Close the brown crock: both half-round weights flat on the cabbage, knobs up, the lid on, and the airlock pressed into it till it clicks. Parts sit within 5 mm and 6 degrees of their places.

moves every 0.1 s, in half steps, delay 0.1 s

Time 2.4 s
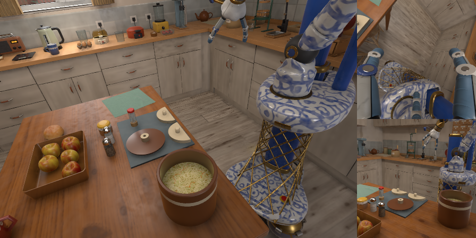C535 R548545463492581558586476544142t500418647i571541647m429541647e626487391

hold
R493506499501496499500t500506500i495497500m505497500
R483518497501492499500t500512500i490494500m510494500
R475528498503484497500t500511500i490494500m510494500
R472530498504474493500t500509499i491495499m509495499
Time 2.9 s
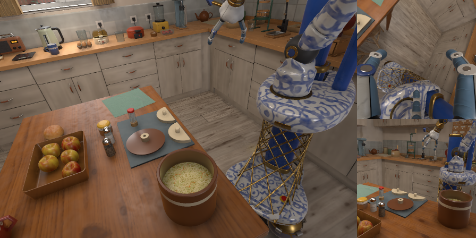C535 R545547462491581558584475548130t500427647i563536647m437536647e625486391

R472530498506466491500t500506500i491495500m509495500
R472532498507464493500t500505500i490495500m510495500
R470532496507462493500t500506500i490494500m510494500
R470530496506462491500t500507500i490494500m510494500
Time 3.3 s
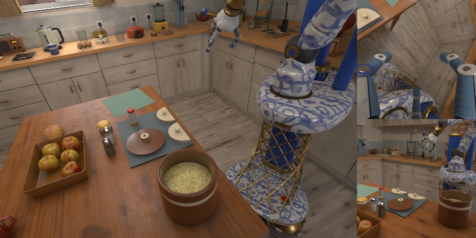C535 R540553462483579559572469563111t500434647i554531647m446531647e624484395

R470530496506462491500t500508500i490494500m510494500
R472532498507464493500t500508500i490494500m510494500
R470532496507462493500t500508500i490494500m510494500
R469530498507462493500t500508500i490494500m510494500
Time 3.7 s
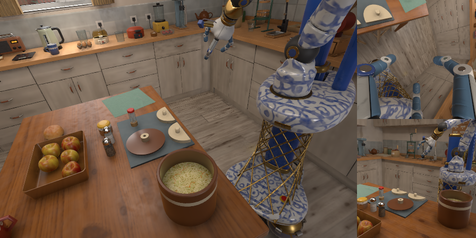C535 R533559461473578557550462577086t500444647i542524647m458524647e623482400

R470530499506462491500t500509500i489494500m511494500
R470532499506464491500t500510500i489494500m511494500
R470532496507462493500t500512500i489494500m511494500
R470530496507462493500t500512500i495497500m505497500
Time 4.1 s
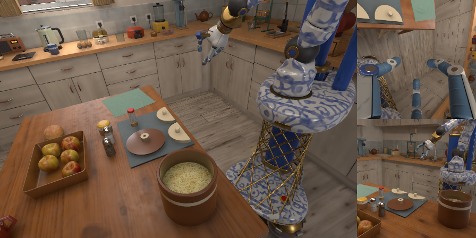C535 R526567460462577550522455586057t500456647i528516647m472516647e619479406

R470530499506462491500t500512500i495497500m505497500
R470532499506464491500t500513500
R470532499507464493500t500504499i493496498m507496498
R469532498507462493500t500512495i482489491m518489491
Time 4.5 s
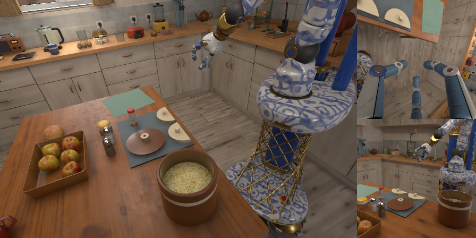C535 R519574460454578543495450586037t500472647i522513647m478513647e612477413

R470532499506462491500t500502500i499499500m501499500
R469532500506464491500t500509498i493496497m507496497
R476534499504466490500t500498502i509506504m491506504e469496612
R476524499504470493500e482502650
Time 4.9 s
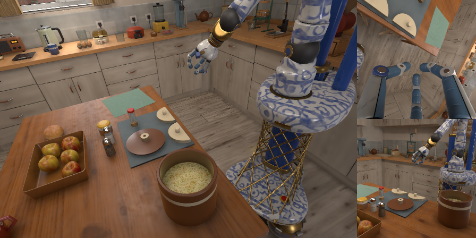C535 R513581459449579533470447579019t500479645i514508644m487508644e604476423

R473516502506472497500e485512633
R470520499506470497500e478520604
R470528496507466493500e470526588
R470530499507464493500e469530581
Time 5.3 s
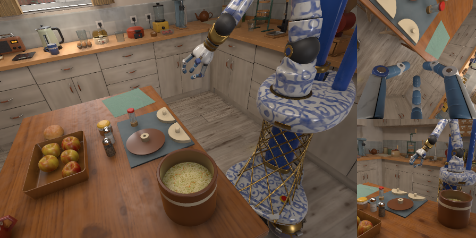C535 R508585458446580526454446570032t500476646i520512646m480512646e600478450

R470530499507464493500
R470530499506464491500
R467530499507464490500
R467530499506464491500
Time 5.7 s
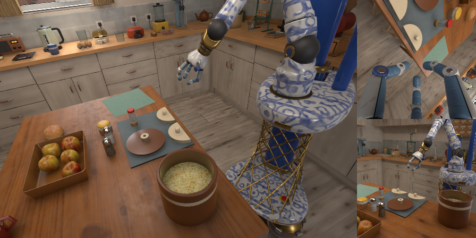C535 R501592458446583514432447550033t500476646i521512646m479512646e593484466

R469530498507462493500
R470530499507462493500
R470530499506464491500
R470532499506464491500e468552553
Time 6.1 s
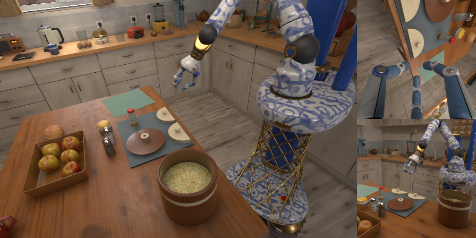C535 R494599457449586504418450527033t500476646i521512646m479512646e586492476

R469532498508462491500e468556553
R469530498508462491500e470560549
R469530498507464493500
R470530499507464493500
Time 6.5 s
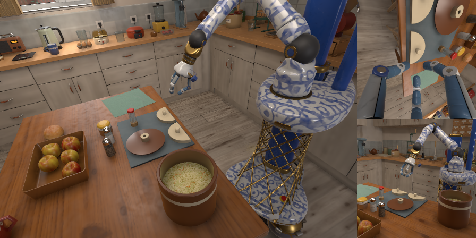C535 R488606456455589495411455502033t500476646i521512646m479512646e579503486

R469532498507462490500
R469532498507462490500
R469532498507464493500
R472532498506470494500
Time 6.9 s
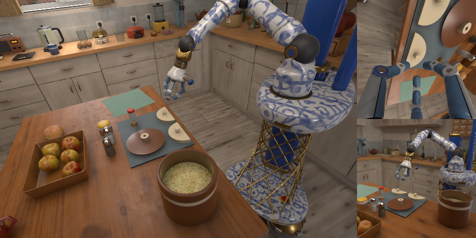C535 R482613456463592488411461475033t500476646i521512646m479512646e572516493

R475532498504476496500
R479528499503484497500e475538503
R484518499e482526502
R492510500503498500500
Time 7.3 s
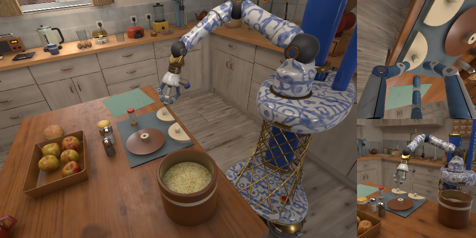C535 R477619455468594484415465461033t500476646i521512646m479512646e565527495

R496504499
R499502499
hold
R500500500
hold
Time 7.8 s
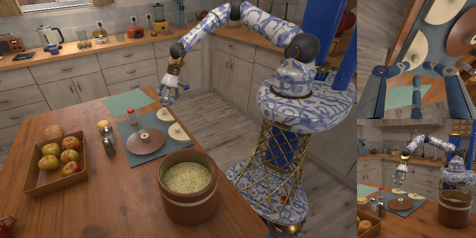C535 R476620455468594485415465460033t500476646i521512646m479512646e564528494

hold
R493508496
R486516492499502501500
R484530490
R487538493500502500500
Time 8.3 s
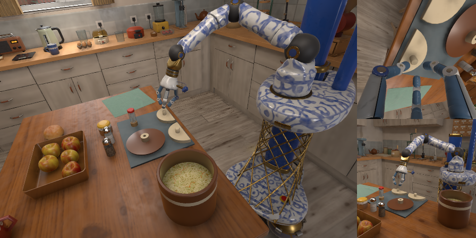C535 R474623454468593485415464461033t500476646i521512646m479512646e562529494

R493536496
R499530499
R500522500e497514503
R500520500t500502500i498499500m502499500e497514503
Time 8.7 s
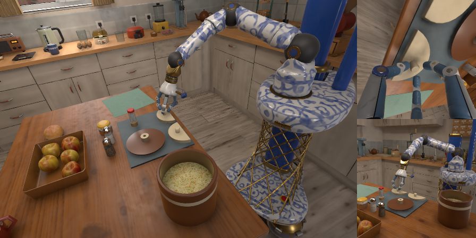C535 R473630453468594485415465461033t500476646i521512646m479512646e559533492

R500514500t500504500i496497500m504497500e497512503
R500508500t500503501e499506501
R499506501t500502501i496497500m504497500e500502500
Rt500502501i496498500m504498500
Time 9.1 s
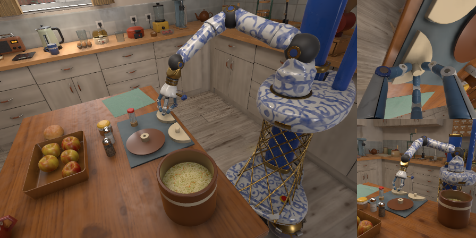C535 R473632453468594485415465461023t500482645i517510646m483510646e558535493

Rt500496501i496498500m504498500
Ri496498500m499500500
Rt500504499i493496496m508495496
R500504500t500515493i480489487m521488487
Rt500525487i470482476m532482476
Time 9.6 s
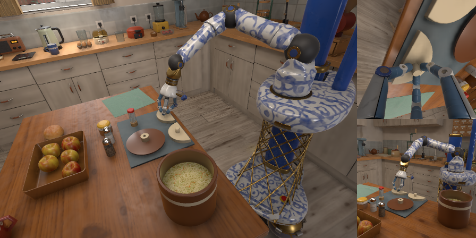C535 R473632453468594485415465461019t500482645i514508647m484509647e558535493

Rt500525485i468481473m533480473
hold
hold
R500486500
R500470497
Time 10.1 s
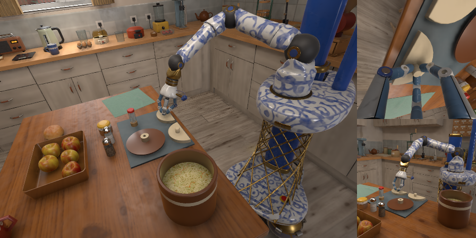C535 R473633453468594485415465461015t500485644i513508646m486509646e558535493

R503448480499496501500
R511430460500490500500
R516424438501478499500e507468490
R519430423501466499500
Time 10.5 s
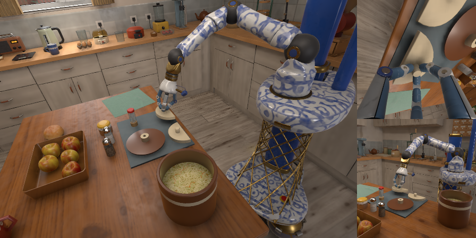C535 R474623449468594484416465459015t500485644i513508645m486508646e560529491

R521436412501460499500
R523440408501460499500
R523446405501462499500
R523450405500462500500e478494476
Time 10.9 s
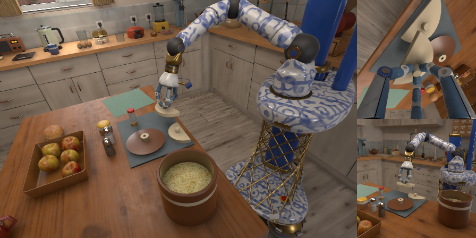C535 R478610432474594478429466438015t500485644i513508645m486508646e559524488

R523452402500460500500i470481474e476498473
R524456401501460499500e470498465
R524460401501462499500e465498458
R524462401501462499500e465500455
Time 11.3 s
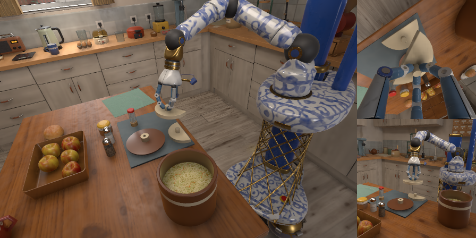C535 R483600412481594473449467420015t500485644i513507645m486508646e554523482

R524464398501462499500e462502450
R525466396501462499500
R525470396500460500500m531479473
R524474398500462500500
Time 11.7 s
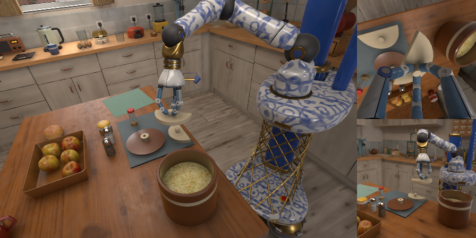C535 R488593390490595470473469409015t500484644i513507645m487508646e546523471

R524478395500462500500e461514428
R525482394501462499500e462518421
R525486394501462499500e466520417
R525490394500462500500
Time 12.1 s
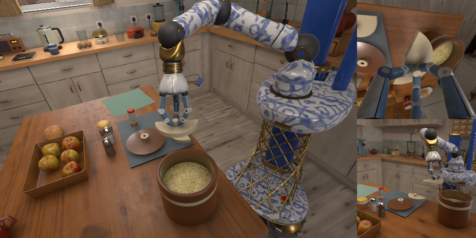C535 R494589368499595470499470405015t500484645i513507645m486508646e538525456

R525498394500462500500
R525504396501462501500
R524510401501464501500
R523514411500470500500
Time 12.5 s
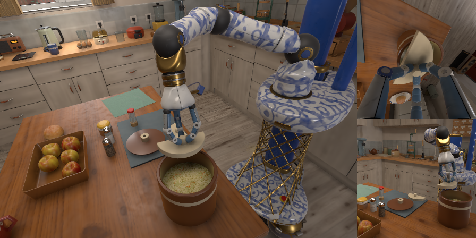C535 R499588346508596472526471408015t500484645i513507645m486508646e533529435

R516516432500480500500e496528432
R511514455
R507506476499498501500
R504502487
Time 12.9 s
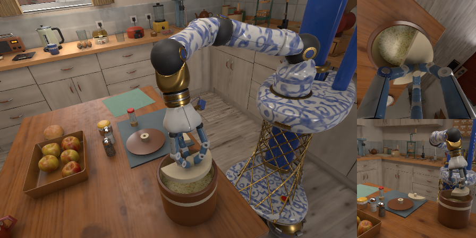C535 R503592331513596475540471413015t500484645i513507645m486508646e532534419

Ri470482475m530479474
hold
R500496500
hold
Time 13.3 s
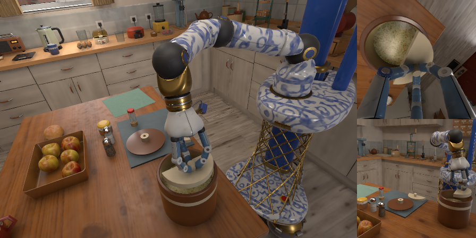C535 R504593329512596474540471413015t500484645i513507645m486508646e532535418

R500498500
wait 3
R500506503501502501500
R499514504
R500520503501504501500t500525484m530478473
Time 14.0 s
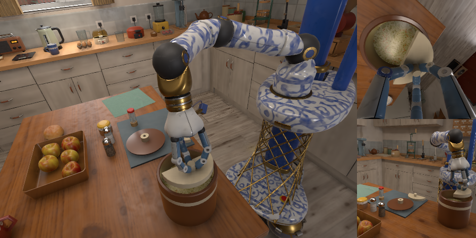C535 R503593329512596474540472413015t500484645i513507645m486508646e532535418

R501522501501504501500
R500530500
R500540500
R500544500
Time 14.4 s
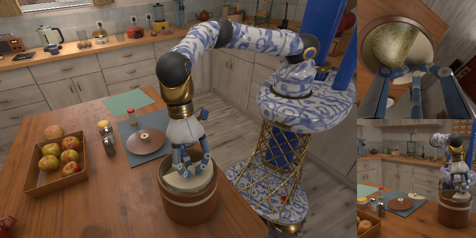C535 R503599329510596475538473412015t500484645i513507645m486508646e531536419

R500542500
R500534503e494522503
R501524501
R500516500
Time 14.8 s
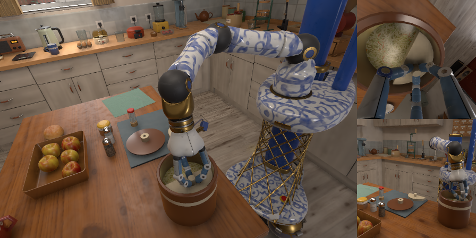C535 R503608329511596475538473412015t500484645i513507645m486508646e530541419

R500512500
hold
hold
hold
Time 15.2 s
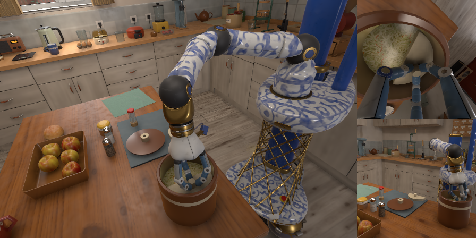C535 R503611329510596475538473412016t500484645i513507645m486508646e530542419

Rt500514493i484490490m516487489
Rt500500501i499500500m501500500
Rt500499500i501500500m499500500
R500500500t500499500i501500500m499500500
Rt500498499i501500499m499500499
R500498500t500497499i502501499m498500499
R500482500t500496500i503502500m497501500
R501462501500502500500
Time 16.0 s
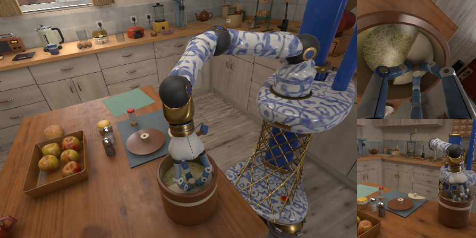C535 R503610330511596475538473412022t500480644i516509645m483509646e530542419

R500436508499508501500t500499500i503502500m497502500
R499422518499516501500t500499501i503502500m498502500e507456524
R498426540500526500500t500498502i503502501e509454545
R494444558499534499500m499501501
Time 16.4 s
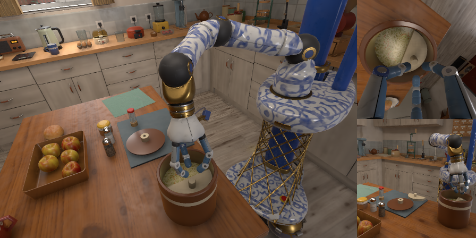C535 R503597332507596473531472409029t500478645i519511646m480511646e531535422

R493462574497538500500t500498501
R493476579497538500500
R491490584499538499500
R491500584499538499500e522474575
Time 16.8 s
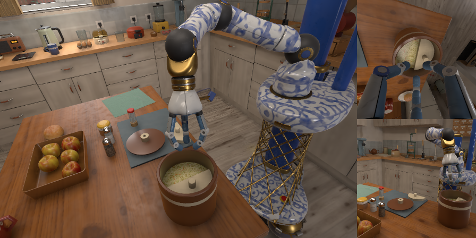C535 R501590347499596471505471405032t500476647i521512647m479512647e535525437

R491508584500538500500e525478572
R490512582500538500500
R490518582499538499500
R490522582497538500500
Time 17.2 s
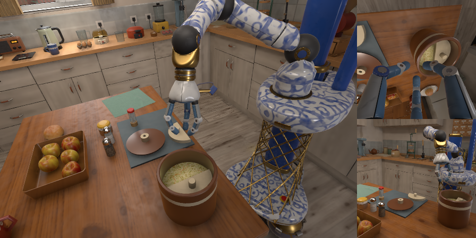C535 R499592365491595471478470407032t500476647i521512647m479512647e540520453

R491526581497538500500
R491530578500538500500e529484545
R493532576500538500500
R493536576500538500500
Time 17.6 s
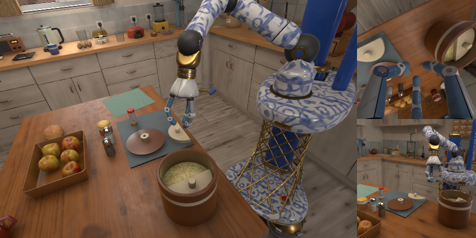C535 R497597382483595473453468417032t500476647i521512647m479512647e547515464

R493538574497538500500
R491540572497538500500
R493544571500538500500e519492518
R493546571500538500500
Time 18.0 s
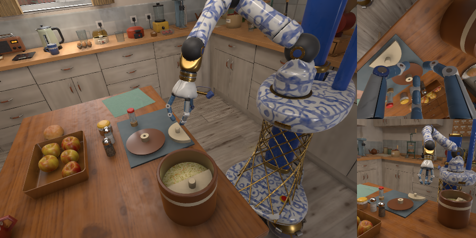C535 R495606397476594478432467434032t500476647i521512647m479512647e553512470

R493550565499538501500
R492550562499536501500
R495544554500528500500
R496536544500520500500
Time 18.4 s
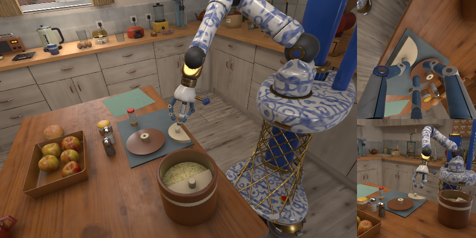C535 R494616411470594484418466455032t500476647i521512647m479512647e555511472

R496526530
R497516517500504500500
R497508509e499508507
R499504504e499506504
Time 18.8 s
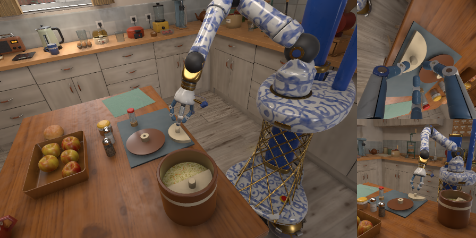C535 R493621417469594485415466460032t500476647i521512647m479512647e555512473

Re500502503
hold
hold
R493514496501502501500
R486528495
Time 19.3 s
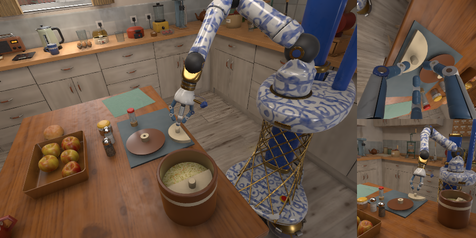C535 R493622417469594486415466460032t500476647i521512647m479512647e555513474

R487536493
R494536497
R500532500e484524502
R500526500t500503500i498499500m503498500
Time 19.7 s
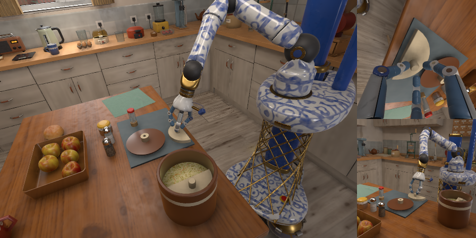C535 R491629416469594486415466461032t500476647i521512647m479512647e550517472

R500518500t500505500i496498500m505497500
R500510500t500505500i496498500
Rt500503501i496498500m505497500
Rt500497501i496497500m505497500
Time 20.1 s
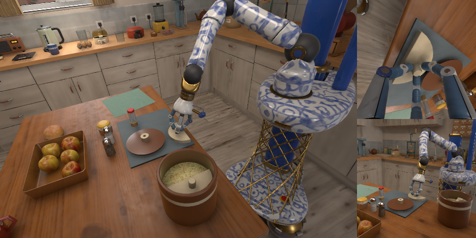C535 R491632416469594486415466461022t500483645i517510647m483510647e549519472

Ri496497500m501500499
Ri495497500
Rt500504499i493496496m510495495
Rt500515493i480489486m524486486
Rt500525486i469483475m534480475
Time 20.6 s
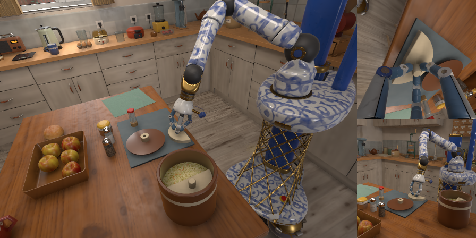C535 R491632416469594486415466461018t500483645i514508647m485509646e549520472

Rt500526484i467482472m535479471
Rt500525485i468482473m534480472
Rm534479472
R500498500
R500486500
R500468497499502501500
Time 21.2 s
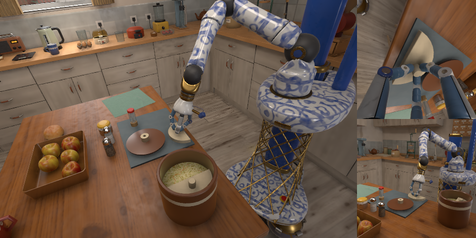C535 R491632416469594487414466461015t500485644i513508646m486508646e549520472

R500444489500510500500
R502426477499518499500
R504422467499526499500m532479473e519454471
R505428463499534499500e515458464
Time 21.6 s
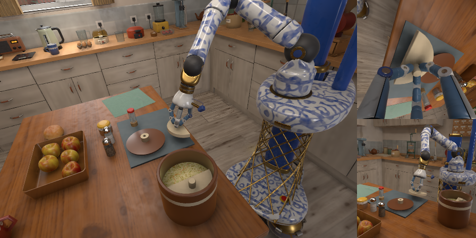C535 R491620413468594489411466469015t500485645i514507646m487508646e552513470

R505432457499540499500e509460453
R504436453499540499500
R503438448499540499500
R505442446499538499500
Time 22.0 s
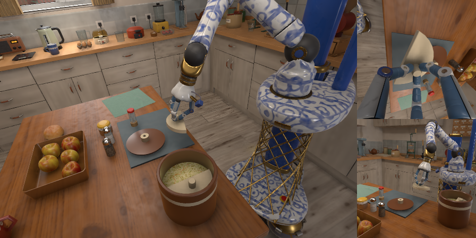C535 R492607405467594498406467495015t500485645i514506645m487508646e555504461

R506446442499538499500i467484474m532478473
R506450439500540497500e492490445
R505454435500540497500
R503458433499540499500
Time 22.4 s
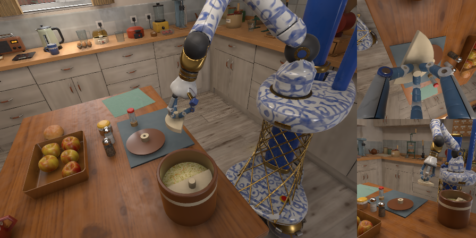C535 R493596393470595507408469523015t500485645i513507645m487508646e554500449

R506464431499538499500
R507468429499538499500
R505476426499538499500
R506482425499540499500e476526430
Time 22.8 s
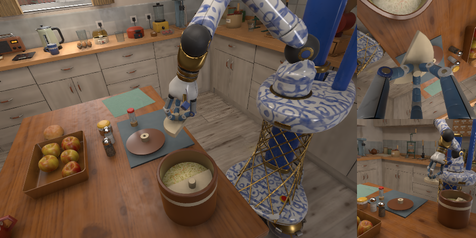C535 R494589378474595514417470548015t500485645i513507645m486508646e552500435

R506488425499540499500m531477473
R506494425499538499500
R506500422500538500500
R504506424500538500500
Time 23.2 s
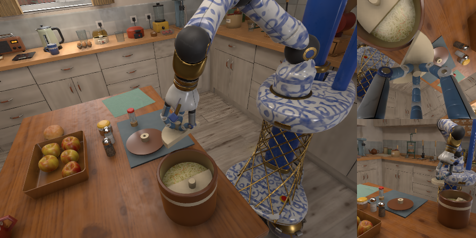C535 R495588365480596520432472567015t500485645i513507645m486508646e547506420

R506512428499538499500
R505516435499536499500t500526484
R505516443500526500500
R504514456499516501500
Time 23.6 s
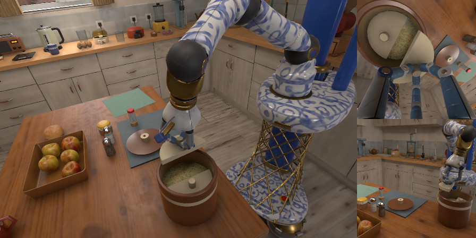C535 R496591348488596525455473585015t500484645i513507645m486507646e545516403

R502508472
R501504487499502501500
R500500494
R500498497
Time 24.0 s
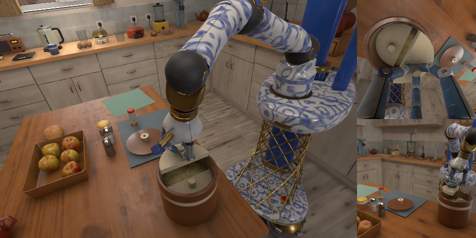C535 R497593343489596525459473587015t500484645i513507645m486507646e545521396

R501498499
hold
hold
R499504504500502497500
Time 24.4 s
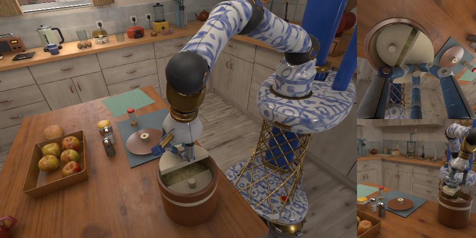C535 R497593342489596525459473587015t500484645i513507645m486507646e546521396

R497514509500502494500
R497520506500502494500e487520502
R500524503501502496500
R499532501
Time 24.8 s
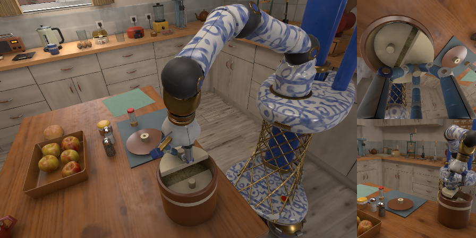C535 R496596343492596525459474588015t500484645i513507645m486507646e544524396

R500538500t500526483i469483474m531477473
R500542500
R500542500
R500534500
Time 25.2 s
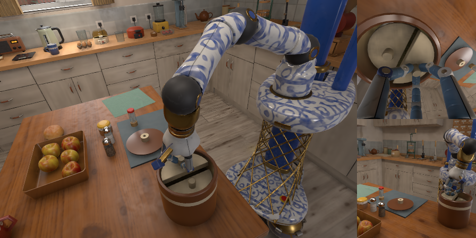C535 R496605343493596526460474588015t500484645i513507645m486507646e543528395

R503524500
R501516501
R500512500
hold
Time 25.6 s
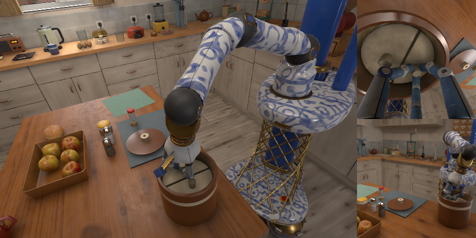C535 R496611343493596526460474588015t500484645i513507645m486507646e542530395

hold
R500502500t500521488i476487483m525483482
R500500500t500507497i491495496m509493496
Rt500499500i501500500m500500501
Rt500499500i501500500m499500500
Rt500498499i501501499m499500499
R500496500t500498500i501501500m499500499
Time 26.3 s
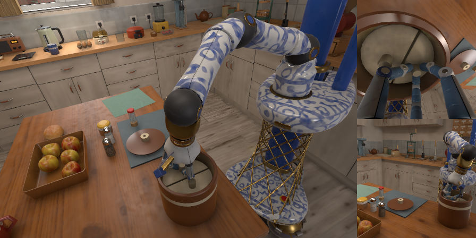C535 R496611343493596526460474588019t500483645i515508646m484509647e542530395

R501480501t500495500i505503500m495503499
R500460503t500494501i506504500m494504499e502486507
R496436507500492500500t500495501i505503500m496503500e504474515
R490422516500480500500t500498501
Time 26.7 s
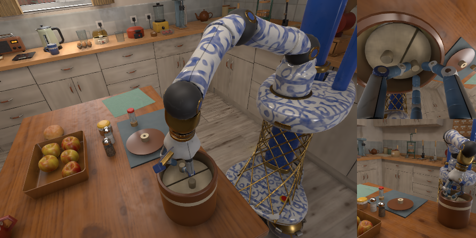C535 R496605344493596525459474587030t500477645i519511646m479511646e542528395

R479428536500470500500i501501501
R468448556500464500500t500496501i504503501m497502501
R460472567500462500500t500493500i506504500m494504500
R457490573499460501500t500493500e490474574
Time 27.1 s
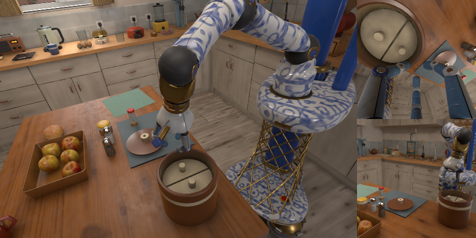C535 R491592352487597523441474576037t500474646i523513647m477513647e543519403

R456504574499460501500t500496500e488484575
R456512574499462501500i502501500e488490572
R456520571500462500500
R457526570500460500500
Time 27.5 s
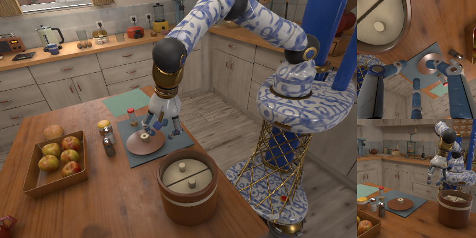C535 R482594367480597517422474556047t500469646i527516646m473516647e541515419

R459532571499460501500
R459534571499462501500
R459538569499462501500e490518562
R460542564499460501500e488526564
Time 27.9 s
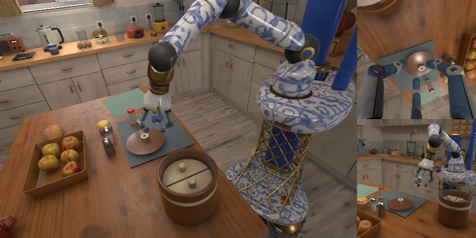C535 R473600382476597510409474532048t500468646i527516646m472516647e539515432

R460544564499460501500e490530560
R463546564499462501500e491532555
R463550561499462501500e491538555
R466550559500462503500e489542551
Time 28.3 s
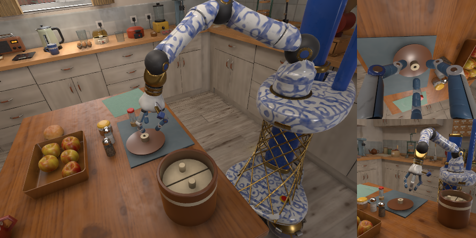C535 R464610395474597502404474505048t500468646i527516646m472516647e537522445

R470546551500468503500
R474540541500476500500
R483528529500488500500
R490518516
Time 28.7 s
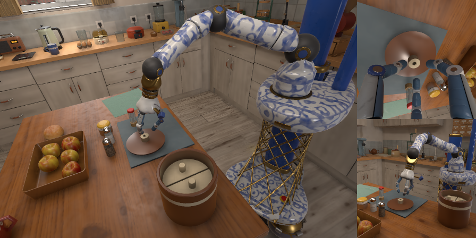C535 R458619404474596496405474485048t500468646i527516646m472516647e535530453

R496508507
R497504503500500500500
R499502501
hold
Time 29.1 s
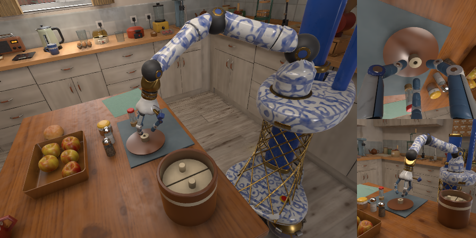C535 R457621406474596496405473484048t500468646i527516646m472516647e535532454

hold
hold
R493514502
R487528502500500503500
R489536500
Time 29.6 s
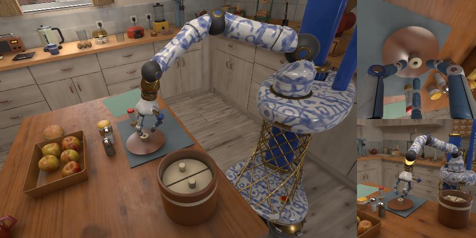C535 R456623406474596496405473484048t500468646i527516646m472516647e534533454

R496536499
R500532500
R500526500t500502500i498499500m502499500e496520504
R500518500t500505500i497498500m504498500e497514503
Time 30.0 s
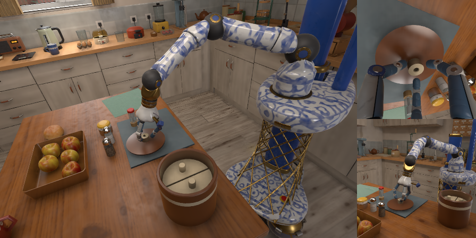C535 R455630406473596496405472484048t500468646i527516646m472516647e533537453

R499510501i497498500
Rt500504500i497498500m504498500
Rt500504500i497498500m504497500
Rt500503501i497498501m504497500
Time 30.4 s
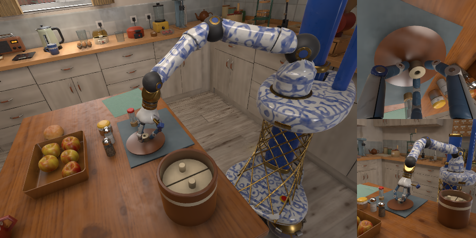C535 R456632406473596496405472484038t500475646i524514646m477514647e532539453

Rt500498501i497498501m504497500
Ri496498501m500500499
Ri497499499m500500499
R500504500t500511496i486492493m515492493
Rt500522490i474485483m528484484
Rt500529484i466480474m536479474
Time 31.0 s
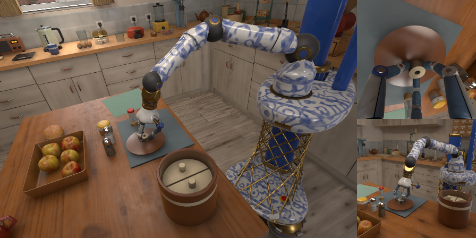C535 R455632406473596496405472484033t500476646i520512647m479512646e532539453

Rt500528485m535479475
R500498500
R500486500m533479476
R500470497500498500500i467479475
R506442491500496500500
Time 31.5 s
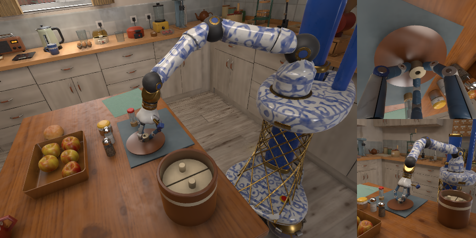C535 R456632406473596496405473484029t500478645i520512646m481512646e532539453

R512418481500494500500e514458503
R522404466500488500500e516454501
R529402453500482500500
R537406441501480499500
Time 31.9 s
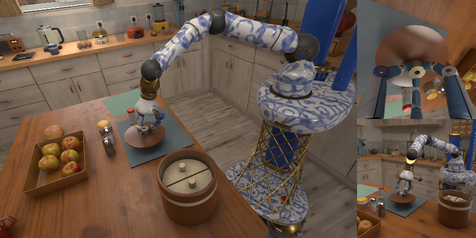C535 R458618402473596495406473479029t500477646i519511646m480510646e535531453

R541412434501480499500
R544422426500480497500
R548428421500478497500e508472474
R551440416500478497500
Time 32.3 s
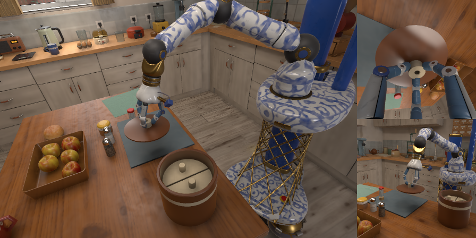C535 R466600389475596492410474466029t500477646i519511646m480510646e539521449

R552448414501480499500m533482477
R555460409501480499500
R558470406500480497500e501490456
R558484406499480499500e495500456
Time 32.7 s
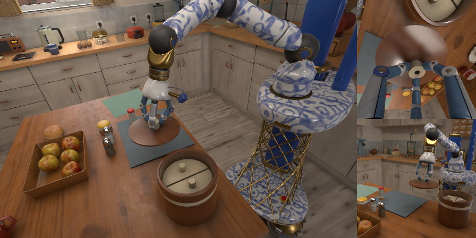C535 R477590371478597489416475452029t500477646i519511646m481511646e540516441

R557496407499480499500e494504452
R554506413501480499500e494508449
R550514423501484499500
R537516441499488499500t500528484i468479476
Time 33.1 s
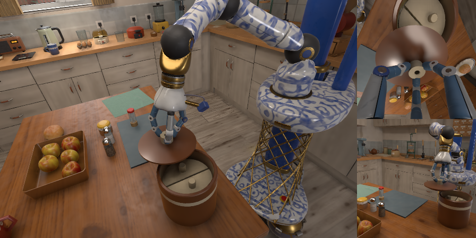C535 R488589352481597486423476441029t500477646i519511646m481511646e539517431

R525512460
R514506480
R507500490
R504498496
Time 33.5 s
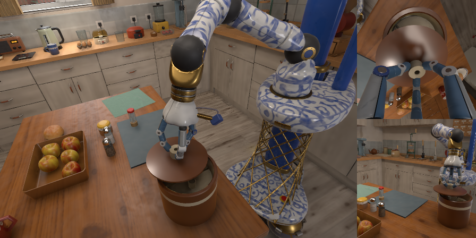C535 R494593342482597485426477437029t500477646i520511646m481511646e538518425

hold
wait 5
R501494501
hold
Rm532480477
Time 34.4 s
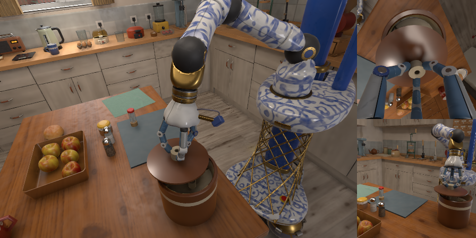C535 R495593341482597485426476437029t500477646i520511646m481511646e538518424

hold
hold
R511496491500496500500
R522500483503494500500
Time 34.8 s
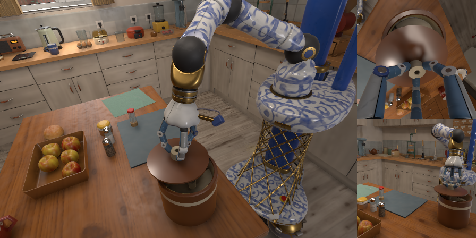C535 R495593341482597485426476437029t500477646i520511646m481510645e538518424

R528506477503494500500
R527510478503494500500
R518514487501496499500e496512490
R507516496
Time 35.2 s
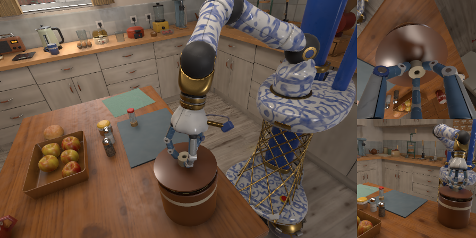C535 R500595337483598486429478433029t500477646i520511646m481510645e539518421

R500516500
R501510501
R503504500
hold
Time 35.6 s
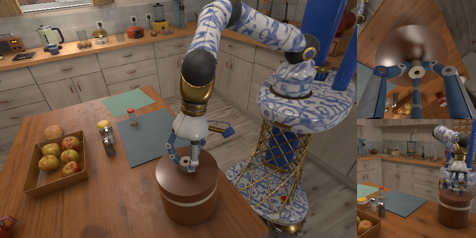C535 R500599337483598486429478433029t500477646i520511646m481510646e537521420

hold
R500500500t500515493i482488490m517489491
Rt500501500i499500500m501500500
R500498500t500499500i501500500m499500500
Rt500499500i501501500m499501500
Rt500499499i501501499m499501499
R500496500t500498500i502501500m499501500
R500482500t500494500i506503500m495503500
R497466506
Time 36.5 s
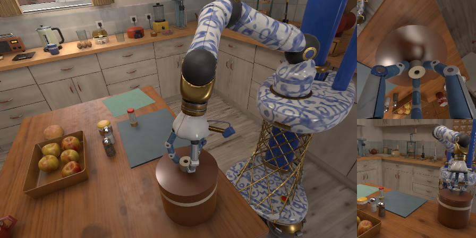C535 R500598337483598486429478433036t500474646i522513646m478512646e538520420

R484458531499504501500i504503500m496503500
R466462561500510503500
R452476584499518504500e507482559
R445488591497520506500m499501500e505488566
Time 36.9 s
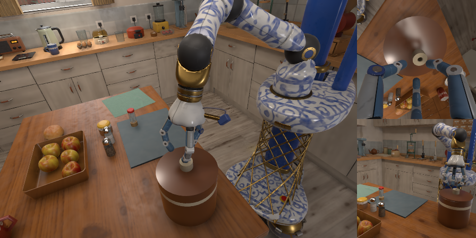C535 R497591343482597486427477435047t500468646i527516646m473515646e539516425

R443498596497522506500e507490565
R445502597499522507500e509490559
R445508597499522507500
R443510596497522506500
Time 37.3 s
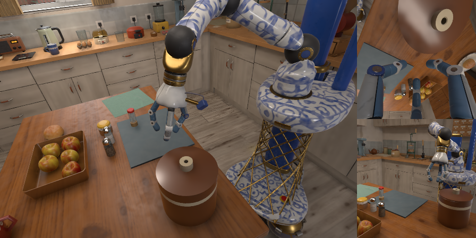C535 R485590362476596487419472448048t500468646i528516646m473516646e541514439

R443510596499522504500
R443512596500522506500e506506545
R445512594499522507500e505510544
R443516596497524506500e505510541
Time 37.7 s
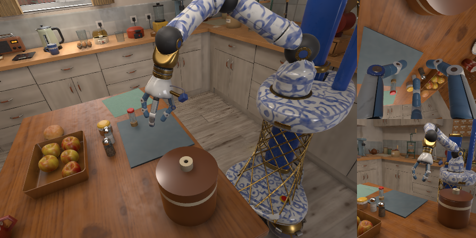C535 R473592382470595490413469461048t500468646i528516646m473516646e543514449

R443516596497522506500e503512537
R445518594499522507500e502516535
R445520594497522509500
R445520594497522509500
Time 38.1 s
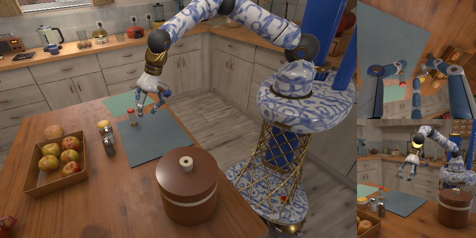C535 R461595403465593494410464477048t500468646i528516646m473516646e543517457

R445522594499522507500
R446524593499522507500e493530524
R448528591499522507500e492534523
R449528587499522507500e489536517
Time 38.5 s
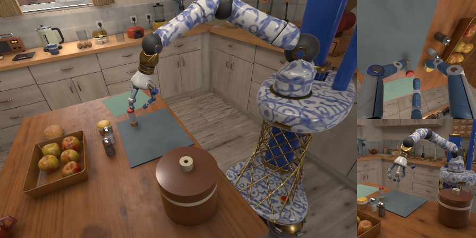C535 R449600422460592498409460492048t500468646i528516646m473516646e543522463

R457528570499516504500
R468524553499510504500
R482518533
R490512519
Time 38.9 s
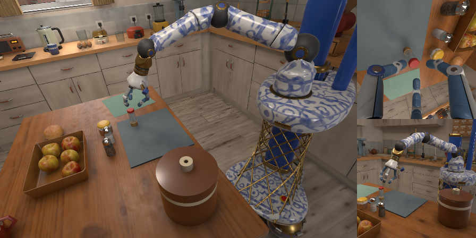C535 R440606438457590501410457503048t500468646i528516646m473516646e540529466

R494506509
R497502503
hold
R500500500
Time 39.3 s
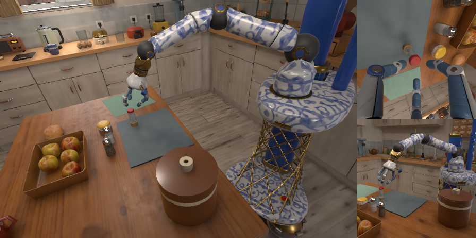C535 R439608440457590502410456504048t500468646i528516646m473516646e540531466

hold
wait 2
R490510499
R480522500
R483540500500502500500
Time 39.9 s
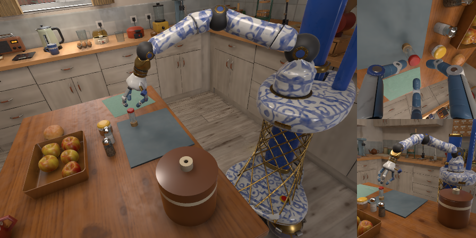C535 R437609440457590502410456504048t500468646i528516646m473516646e539531466

R492548500
R497548500
R499538499
R500530500e497518503
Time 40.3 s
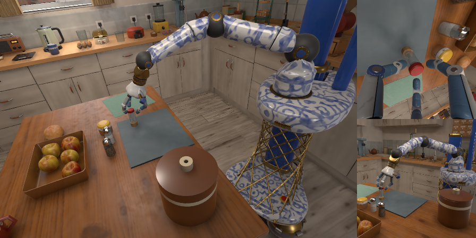C535 R435619440457590502410457504048t500468646i528516646m473516646e536537464

R500524500t500502500i498499500m501499500e500514503
R501516501t500507500i493496500m506496500e497512503
R500510500t500502500i497498500m503498500
Rt500511496i485491494m515491494
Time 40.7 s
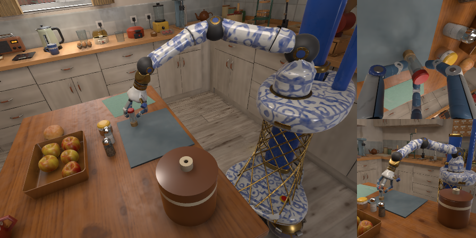C535 R436623440457590502410457504040t500472646i524514646m475514646e536540464

Rt500502500i498499500m502499500
Rt500502501i498499501m502499501
Rt500503499i494497498m506497498
Rt500515493i479488488m521488489
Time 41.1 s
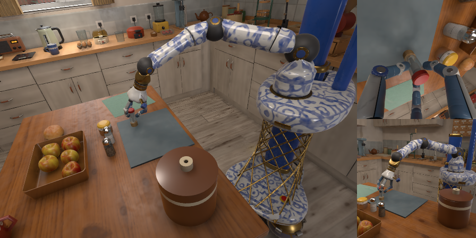C535 R435624440456590502410456504033t500476646i521512646m479512646e536541464

Rt500524487i469482478m531482479
Rt500522488i471485481m528485481
Ri472486482
Rt500521489m527486482
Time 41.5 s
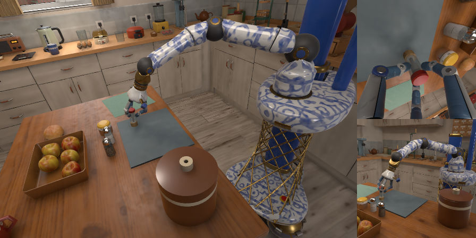C535 R436624441457590502410457504027t500478644i519509644m481510644e536541464

hold
R500498500t500521489i471485481m528485481
R500486500
R501470499
R503456494
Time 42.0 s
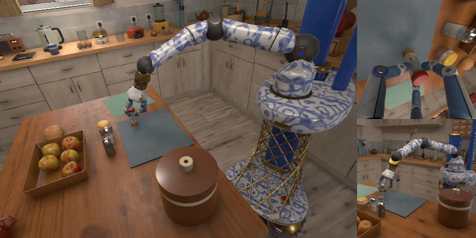C535 R435622441457590502410457504027t500478644i519509644m482510644e536540464

R510448484t500522489i470485480m529484480
R525442460500494500500
R540440436501488499500e518448498
R550444420501484499500
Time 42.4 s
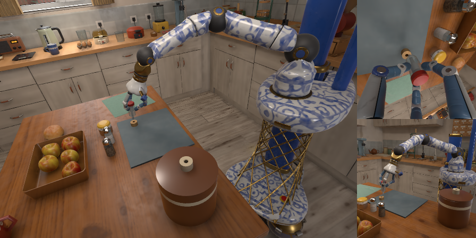C535 R439611435456590501410456502027t500478644i518510644m482510644e538532464

R554448413500480497500
R558452409501478496500
R558456409501478496500e515462484
R558458406500478494500e512470484
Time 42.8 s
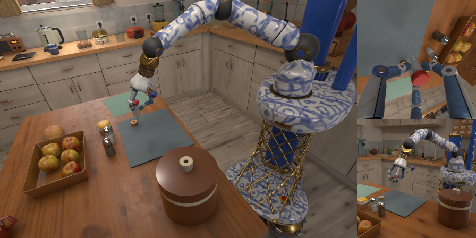C535 R450600417457590496410457489027t500478644i518510644m482510644e542521462

R559460407500478494500e511470480
R558462406501478496500t500523488i470485479m530484479e508470474
R559464404501478496500e507476473
R559464404499480496500e505478472
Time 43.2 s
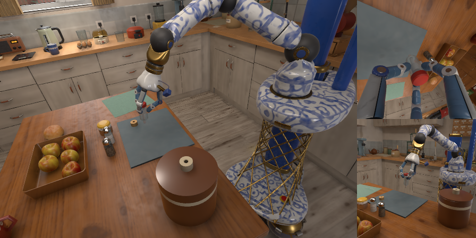C535 R463592397461591491412460474026t500478644i518510644m482510644e545514457

R559466404499480496500e504482467
R559468404501478496500e501484465
R558468406501478496500e499488460
R559470404500478497500e498488459
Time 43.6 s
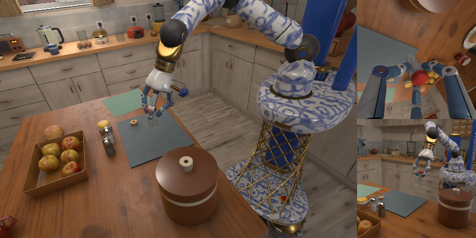C535 R475585377465592486416462461026t500478644i518510644m482510644e546510450

R559472404500478497500e498492456
R559474404500480497500e495496453
R561478403501480496500
R561482406501480496500
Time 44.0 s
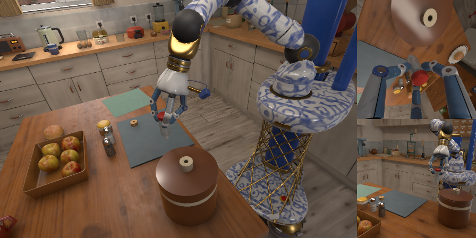C535 R488579357469593481422464449026t500478644i518510644m482510644e545508441

R555486411500480497500
R543492430499486499500e495506459
R530498451499492499500e495508470
R518502473e497506483
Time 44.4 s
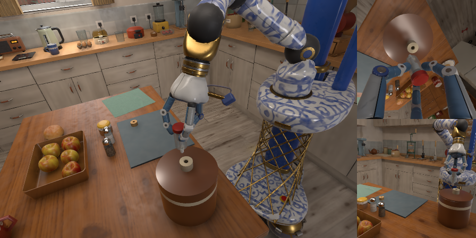C535 R498577340473594478428465440026t500478644i518510644m482510644e545508430

R510504484
R504502493
hold
R501500499
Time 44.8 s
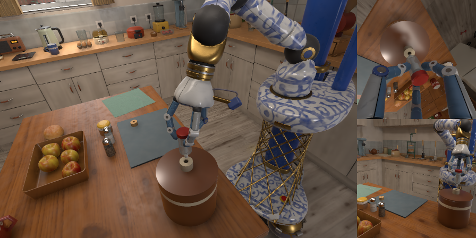C535 R500578337473594478429465439026t500478644i518510644m482510644e544509427

hold
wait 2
R500502500
R500506500500500503500t500522488i469486479
R500510500499500504500
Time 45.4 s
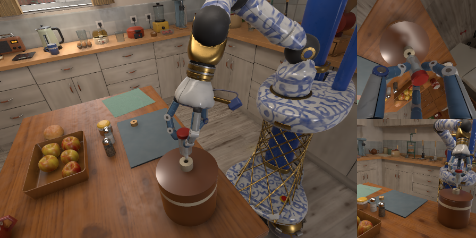C535 R500578337473594478429465439026t500478644i518510644m482510644e544509427

R500510500
R500510500499500501500
R500510500
R500510500
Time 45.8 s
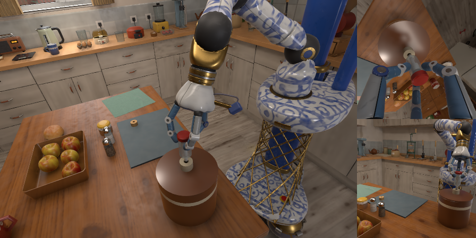C535 R500580336471593477429463440026t500478644i518510644m481510644e544509427

R500510500
R500512500
R500512500
R500510500
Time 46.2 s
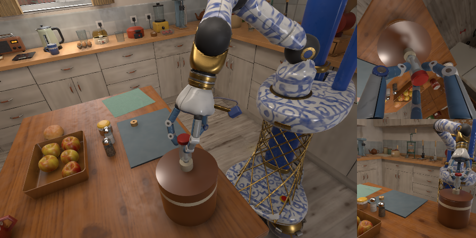C535 R500583337472593477429463440026t500478644i518510644m481510644e544509427

R500510500
R500510500
R500510500
R500510500
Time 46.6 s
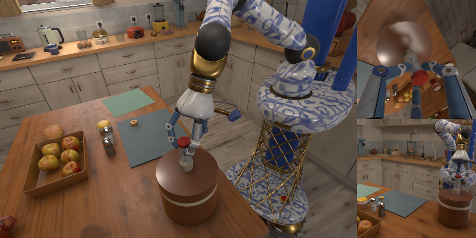C535 R500585336472593477429463439026t500479644i518510644m481510644e543510427

R500512500
R500516500
R499520501t500521489m531484478
R499520501
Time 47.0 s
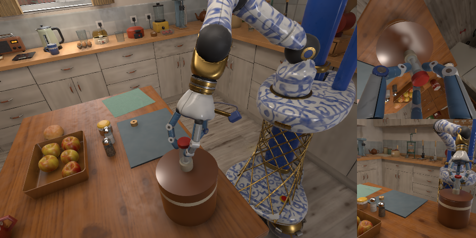C535 R500586337471593476430463440026t500480643i518511644m481511644e543510426

R499518499t500521489i471482479m530483479
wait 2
R499512499
R499506499
R499500499e494506500
R499496499
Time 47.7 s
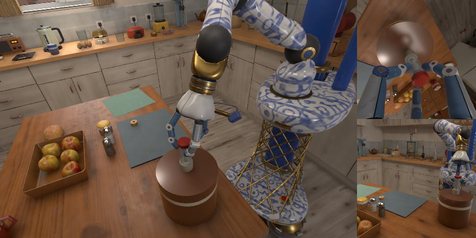C535 R500586337471593476429463440026t500480643i518511644m481511644e544510427

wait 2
Rt500517491i477487486m523487486
R500500500t500506497i491495496m509495496
Rt500499500i500500501m500500501
Rt500499500i501501500m499501500
R500500500t500499500i501501500m499501500
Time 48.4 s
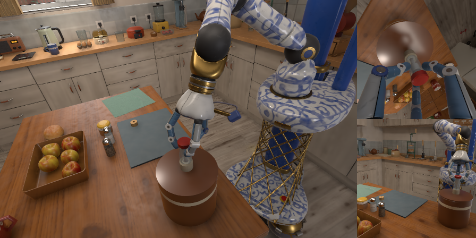C535 R500585337472593477429463440030t500477644i520511645m480511645e543510427

R500498500t500499500i501501499m499501499
R500488500t500494500i506503500m495503500
R500474500t500485501i513508501m487508501
R500452500t500483502i515509502m485509502
R503434503
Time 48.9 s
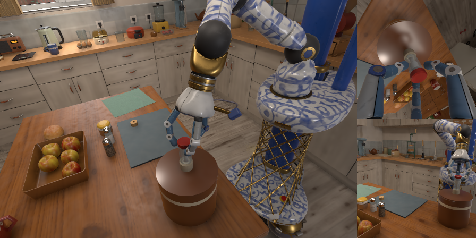C535 R500583337471593477429463440043t500470645i525514645m474514645e544509427

R520430517499500501500e523470522
R539436532497500503500i503502500m498502500
R553452546497500503500t500499500m499501500
R563468553497500503500
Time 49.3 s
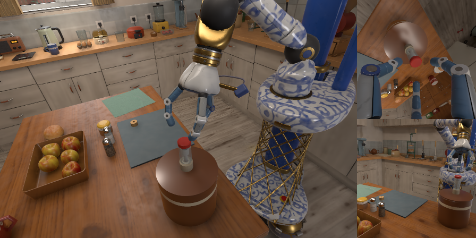C535 R504569340470592475430461440068t500458646i536521646m463521647e549503432

R563482556497498503500e552460564
R562490554497498503500e546470562
R547496543
R532500528
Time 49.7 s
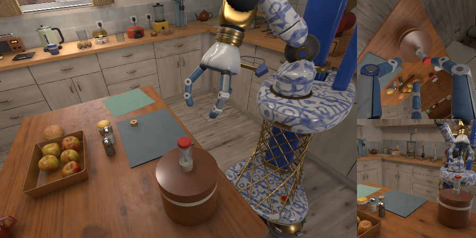C535 R517564351467590473432457441070t500457646i537521646m463521646e560494445

R516502512
hold
hold
hold
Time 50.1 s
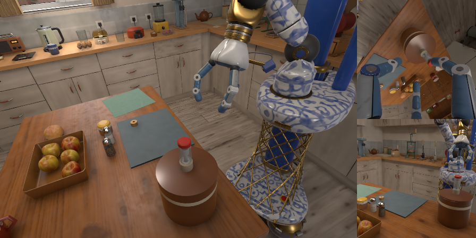C535 R521564354467591473432457441070t500457646i537521646m463521646e563492448

hold
hold
hold
hold
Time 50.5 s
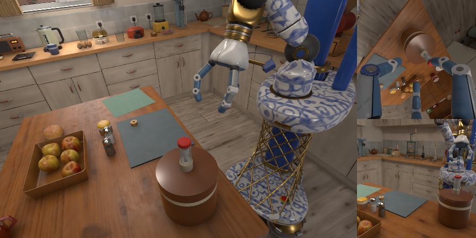C535 R521564354468591473431458441070t500457646i537521646m463521646e563492448

hold
hold
hold
hold
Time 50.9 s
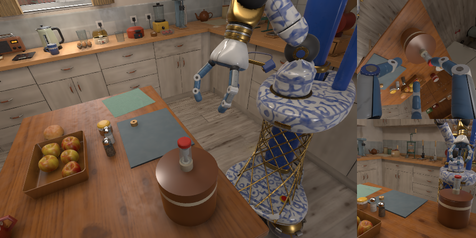C535 R521564354468591473431458441070t500457646i537521646m463521646e563492448

done
